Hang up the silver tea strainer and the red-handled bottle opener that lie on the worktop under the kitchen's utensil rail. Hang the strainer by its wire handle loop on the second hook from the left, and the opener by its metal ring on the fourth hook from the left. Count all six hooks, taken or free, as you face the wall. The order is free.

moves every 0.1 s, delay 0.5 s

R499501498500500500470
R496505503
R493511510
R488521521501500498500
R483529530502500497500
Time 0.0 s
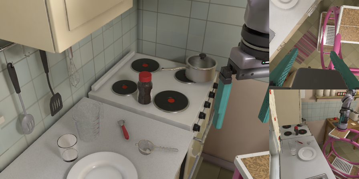C535 R549584343500600500598500519080e637514376

R479535537503501496500
R478536539504501496500
R478535540504500496500
R477535540504500496500
R477535540504500497500
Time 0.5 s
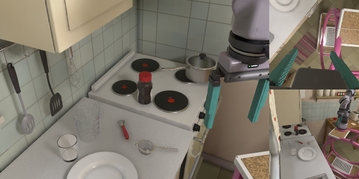C535 R546590349502600501598498519080e635515376

R477535540503500498500
R477534540503500499500
R476534541503500499500
R476534541503499500500e474512506
R477535541503499501500
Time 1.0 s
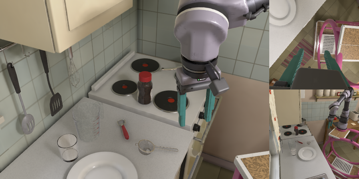C535 R534609371509599507598490517050e621518376

R477534540503499501500
R476534542503499501500
R476534542503498501500
R477534542503499502500
R478533541503499503500
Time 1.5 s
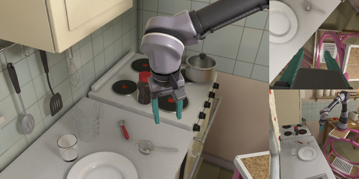C535 R522627393511599511598487518050e604525379

R477534542503498503500
R477534542503498503500
R478535542503498503500
R478535541503498504500
R478536541503498504500
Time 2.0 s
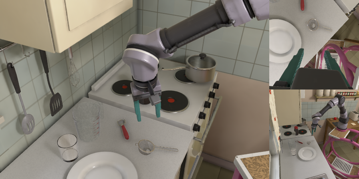C535 R510645415509598516597488519050e588535385

R479536541503498504500
R479537540504498505500
R480539539504498505500
R482542537503498505500
R485543532502498504500
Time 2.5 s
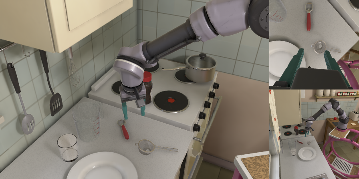C535 R498663438503598521597492522050e574548395

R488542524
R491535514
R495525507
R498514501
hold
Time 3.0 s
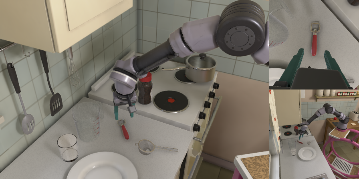C535 R488683459495596526597499525050e564565406

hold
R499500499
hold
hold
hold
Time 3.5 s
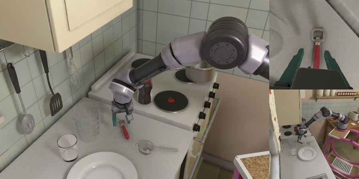C535 R486697465493596526597500526050e559578412

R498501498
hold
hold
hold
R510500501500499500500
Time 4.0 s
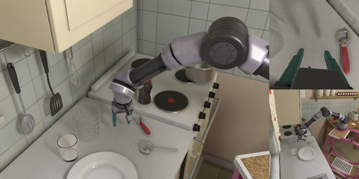C535 R486697465493596526597500526050e559578412

R522500504500497500500
R533501507501493500500
R538504508501490500500
R537509508500488500500
R531513507500489500500
R521516505500493500500
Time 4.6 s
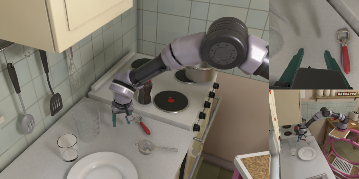C535 R487697465493596526597500526050e559577412

R513517502
R506514500
R502510500
R500505499
hold
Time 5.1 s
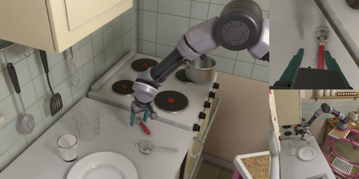C535 R505700469488596525591500542050e567567418

hold
hold
R499500499500500500460
R499500499500500500460
R499501499500500500460
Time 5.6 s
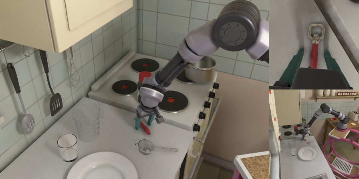C535 R509706470487596525590500544050e566569420

R499501499
R499501499500500500460
R499500499500500500482
R499499499
R499490499
R497479500501500500500
R492466501503497503500
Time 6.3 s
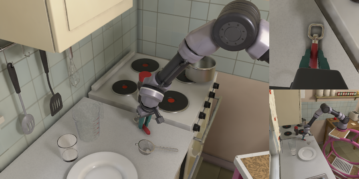C535 R509706470487596525590500544017e566569420

R487458502505494507500
R483457502507492511500
R480460502509491513500
R477462501510490513500
R474461502510490513500
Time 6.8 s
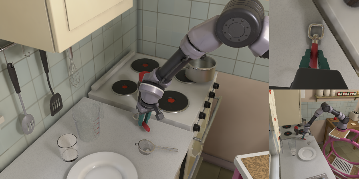C535 R508700470487596526590501545017e568566420

R472460502510490513500
R470459501510491513500
R469458499510491513500
R468457499511491513500
R468457498511491513500
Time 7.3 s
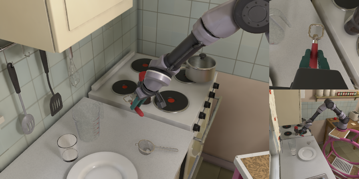C535 R498678472463586534580511559017e575553412

R467457496512491512500
R468457496512492512500
R468458495512492512500e496501483
R468459495513493512500e493504482
R468459495514494512500
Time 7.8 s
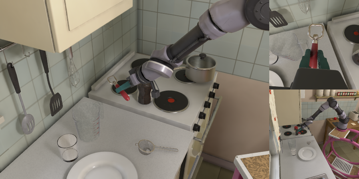C535 R482656472438567540565516574017e577547404

R468461497515496512500
R467465500515498511500
R464470503513499509500
R464477507509500506500
R471487508505500503500
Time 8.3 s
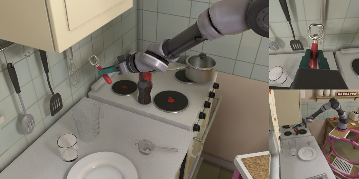C535 R466633470420543542550511586017e575547394

R481495506
R491499503
hold
R499501499
R499501499
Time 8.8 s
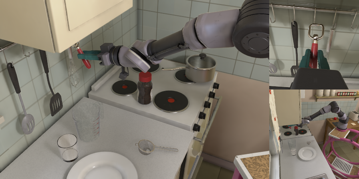C535 R448617472413521546547501588017e567556386

R498501499
R494501500499500499500
R490501503499500498500
R486502505499499497500
R484503506499499497500
R485503507499499498500
R486502506
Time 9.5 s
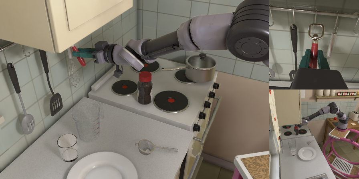C535 R445616474413520546547500588017e565559388

R488503505
R490504503501500501500
R490507503503500505500e490517498
R489508503505500509500e485524494
R489510504506500512500e482532493
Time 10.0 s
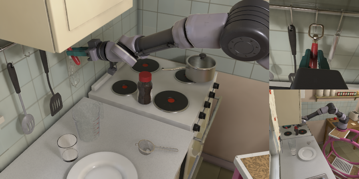C535 R438617477414525544546500589017e563562395

R489509504508500515500
R488508503509500516500
R488507505509500517500
R488505505509500517500
R489506505509500517500
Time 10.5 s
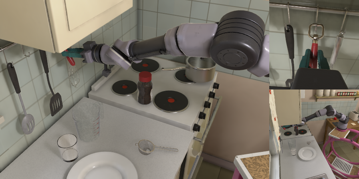C535 R433620480412518545545500589017e559571395

R491505503508500515500
R493504502506500511500
R496501500504500506500
hold
R499501499500500500500
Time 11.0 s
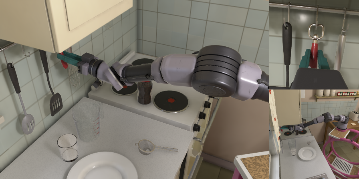C535 R427623483412486545545500589017e550592395

hold
hold
hold
R499501499500500500533
hold
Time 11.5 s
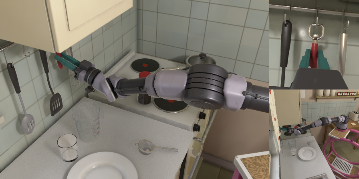C535 R425624484416468543545500589017e548606401

hold
hold
hold
hold
hold
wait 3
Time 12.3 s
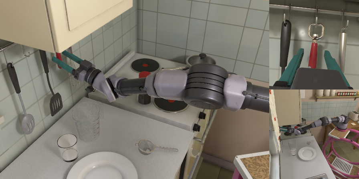C535 R425624484416468543545500589050e548606401

R507501494500500500494
R517501489e500480483
R528502484496500498500e503466474
R533505484491500496500
R530506485486500494500
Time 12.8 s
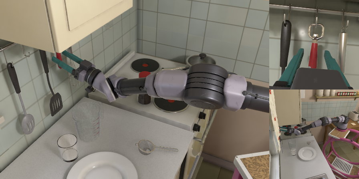C535 R425624484415468543545500589050e548606401

R523508489483500493500
R517508492481501493500
R514508494481501493500
R514507494482502493500
R514507494482503492500
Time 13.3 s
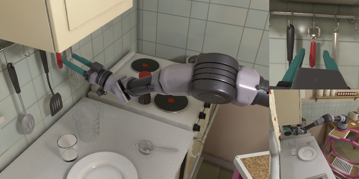C535 R438626479414475545545506589044e549593392

R514508493481503492500e518469501
R515508493481504493500e518471504
R516508493482505494500e518472506
R516508493482505494500e519473508
R517509493482506493500e518476508
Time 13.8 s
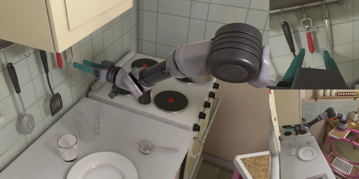C535 R447629475414502551549529582044e556573387

R518510492483507493500
R517510491483508494500
R518510491483509494500
R519510491483509494500
R519510491484510494500
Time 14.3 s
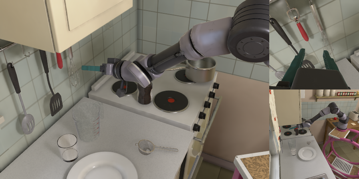C535 R456633472420529552560548565044e565559387

R520511491484511494500
R519511489484511495500
R521511491485512495500
R521512490486513495500
R521513488486513494500
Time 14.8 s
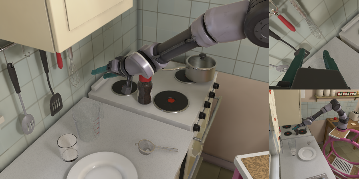C535 R466638469433554551573556538044e572550388

R522513489487514494500
R522513489488515495500
R521514488488515495500
R522514489488515495500
R522514488489516495500
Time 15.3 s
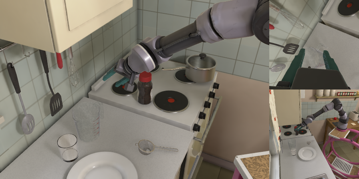C535 R478644464449572546583555505044e574547383

R522515487490516495500
R522516487490516494500
R523516488491516494500
R522516487492517494500
R522516486492517493500
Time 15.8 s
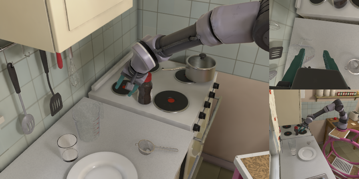C535 R490651459468586539585545471044e573549377

R521517486493517493500
R521517486494518493500
R520518486494518493500
R519517488495517493500
R519517487496517492500
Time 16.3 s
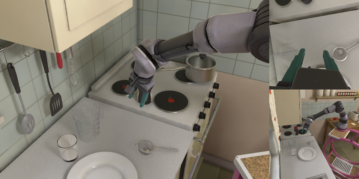C535 R502659453488594531575529440044e570552373

R518517486496518492500
R517517488497518492500
R516517489497518491500
R515518488497518491500
R515520488498517491500
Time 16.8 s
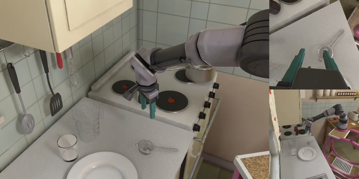C535 R514667446509597521554513417044e566559369

R515523487499516491500
R515529487499514493500
R514534488499510495500
R509529492
R503520496500502499500
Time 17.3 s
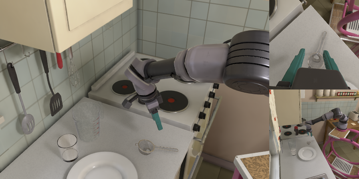C535 R523677441529595510525502403044e560569368

R500510498
hold
hold
hold
R499510499
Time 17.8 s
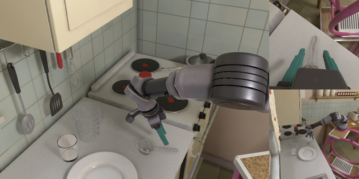C535 R529691436539592503508499400044e554580368

R499520500500500501500
R499526500500501501500
R499525500
R499520499
R499513499501500501500
R499506499
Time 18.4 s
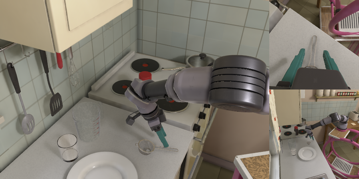C535 R530694436539592502507500400044e553582368

hold
hold
hold
R499501499500500500460
R499501499500500500460
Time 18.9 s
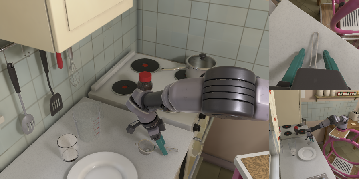C535 R529705436538593502506500400044e551589369

R499500499500500500460
hold
hold
R499501499500500500483
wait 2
R499496499
R499486499
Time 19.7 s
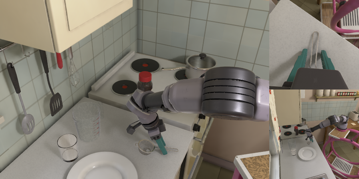C535 R529705436537593502506500400017e551589369

R496474499499498501500
R491465499498493505500
R487465500497489508500
R487471500497486509500
R487478500497484510500
R487482499497484511500
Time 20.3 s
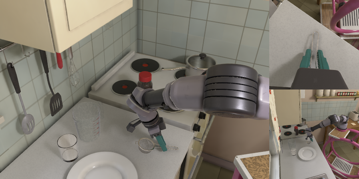C535 R529701436537593502507500400016e551587369

R486483499497484511500
R486483499498483510500
R485482499498483510500
R484482499499483510500e516476511
R483482499500484510500
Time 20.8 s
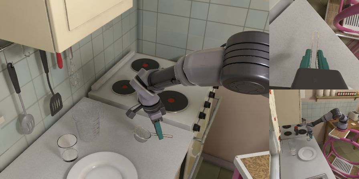C535 R523686436521598504530497405016e559570370

R481482498501483510500
R481482499501483510500
R481482499502483510500
R480481499503484510500
R479481499504484510500
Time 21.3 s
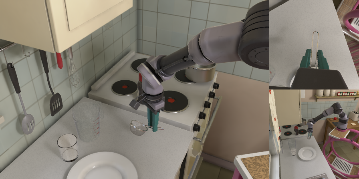C535 R516676436502600504557502418016e567557375

R478481499505484509500
R477481499506484509500
R477481498507484509500
R477481499508484509500
R477481498509485509500
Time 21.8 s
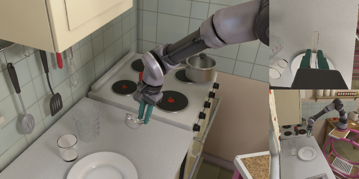C535 R506666436482598504578517439016e575547380

R477481499510486509500
R477482499511486508500
R476482499512486508500
R477482499513487508500
R477483499513487508500
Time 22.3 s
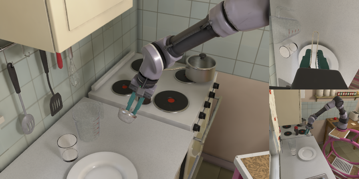C535 R495656436464593508587536468016e581541384

R477483499513488507500
R477483500514489507500
R478483499515489507500
R478483498515489507500
R477484498516490506500
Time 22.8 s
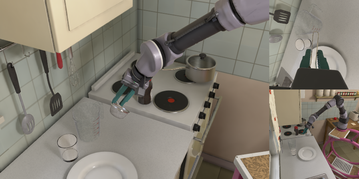C535 R483646436448584516585553499016e585538387

R477484499516491506500
R477484499517491506500
R478484501517492505500
R478484499517492505500
R478484499518493505500
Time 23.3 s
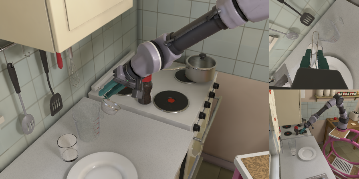C535 R472637436434571524575559531016e586537389

R479485500518493504500
R478486499518494504500
R478486500519495503500
R478486500519495503500
R478486500519495503500
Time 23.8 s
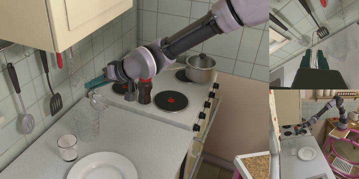C535 R460628436423555532562552559016e584538388

R479486502519496502500
R477486502520497501500
R474487503520497501500
R469488505517498501500
R464488509514499500500
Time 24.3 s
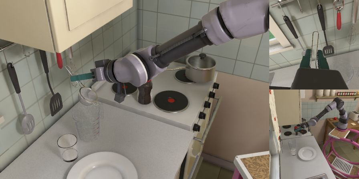C535 R449620437416538539552532579016e578543381

R466491509509500500500
R476496508504500500500
R486498505
hold
hold
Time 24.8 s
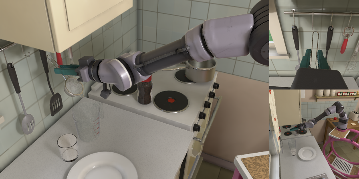C535 R436613439413522544547505588016e569553374

hold
R494502500499500499500
R490502503499499497500
R487503505499499496500
R487503505499499497500
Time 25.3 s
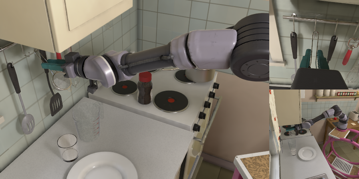C535 R427611443413519546546500589016e563563374

R489503504498499497500
R491504503
R493504501499500498500
R495505500500500499500
R496504499
R497507500
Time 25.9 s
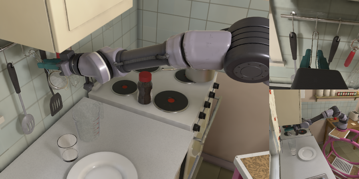C535 R423611445413524544545500589016e560566377

R498508499501500502500
R498508499502500503500
R497508499503500506500
R495508500505500509500
R493508502507500513500
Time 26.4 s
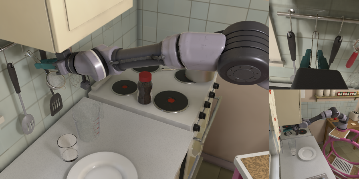C535 R420613446414527543545500589016e558569379

R491508502508500515500
R490508503509500516500
R490506503509500517500
R490505504509500517500
R490504503509500517500
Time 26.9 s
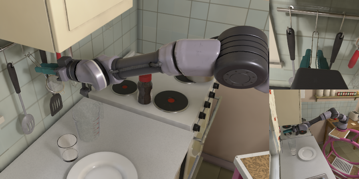C535 R419617447412517544545500589016e557573380

R490504503509500516500
R490504504508500516500
R491504502507500514500
R493503501506500511500
R495502500504500506500
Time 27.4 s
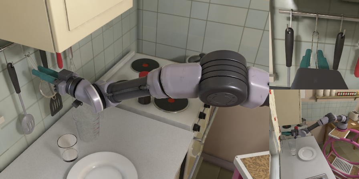C535 R414620449412485544545500589016e550589382

hold
hold
hold
R498502499500500499540
hold
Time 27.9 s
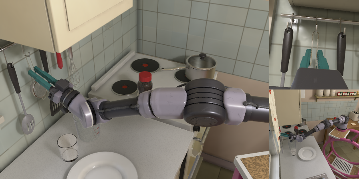C535 R410621451420457541545500589016e545614392

hold
hold
hold
hold
hold
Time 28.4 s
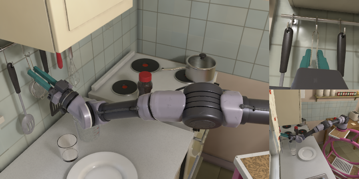C535 R410621451420455540545500589016e545617393

hold
R503500496
R511500492
R522499486
R532499480
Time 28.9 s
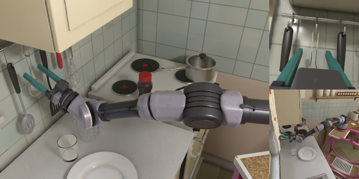C535 R410622451420455540545499589056e545616393

R539499477e508454467
R541499476
R536499479
R527499484
R516500490
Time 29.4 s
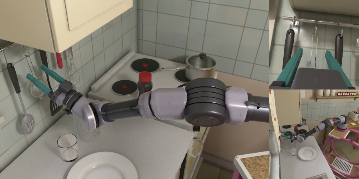C535 R415621449420456540545499589056e546608388

R507500495500500501500
R501501498
hold
hold
hold
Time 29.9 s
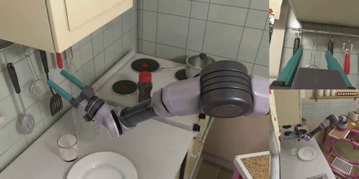C535 R435620438420456540545499589056e550589374

hold
hold
hold
hold
hold
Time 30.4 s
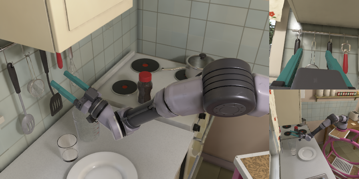C535 R437620437420455540545500589056e551587373

hold
hold
hold
hold
hold
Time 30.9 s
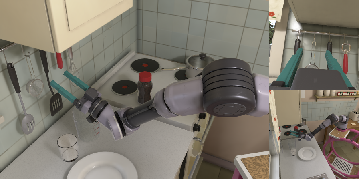C535 R437620437420455540545500589056e551587373

hold
hold
hold
hold
hold
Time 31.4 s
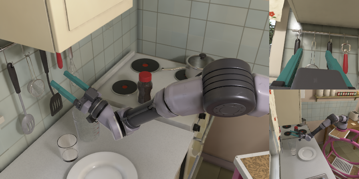C535 R437620437420455540545500589056e551587373

hold
hold
hold
hold
hold
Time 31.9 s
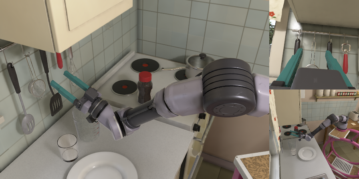C535 R437620437420455540545500589056e551587373

hold
hold
hold
hold
hold
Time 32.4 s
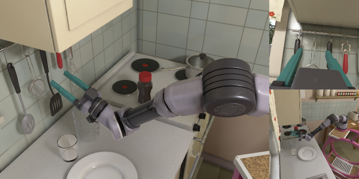C535 R437620437420455540545500589056e551587373

hold
hold
hold
hold
hold
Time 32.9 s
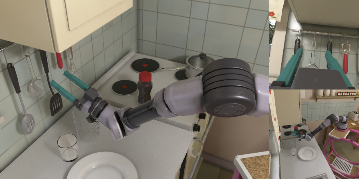C535 R437620437420455540545500589056e551587373

hold
hold
hold
hold
hold
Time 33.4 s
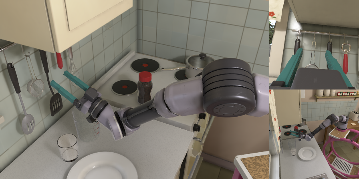C535 R437620437420455540545500589056e551587373

hold
hold
hold
hold
hold
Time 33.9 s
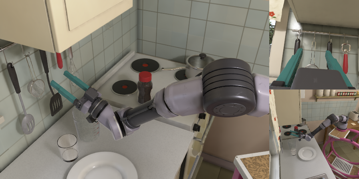C535 R437620437420455540545500589056e551587373

hold
hold
hold
hold
hold
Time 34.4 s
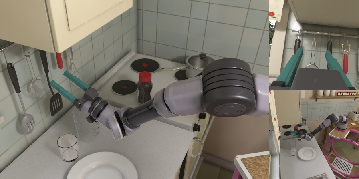C535 R437620437420455540545500589056e551587373

hold
hold
hold
hold
hold
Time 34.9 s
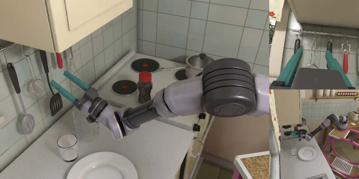C535 R437620437420455540545500589056e551587373

done
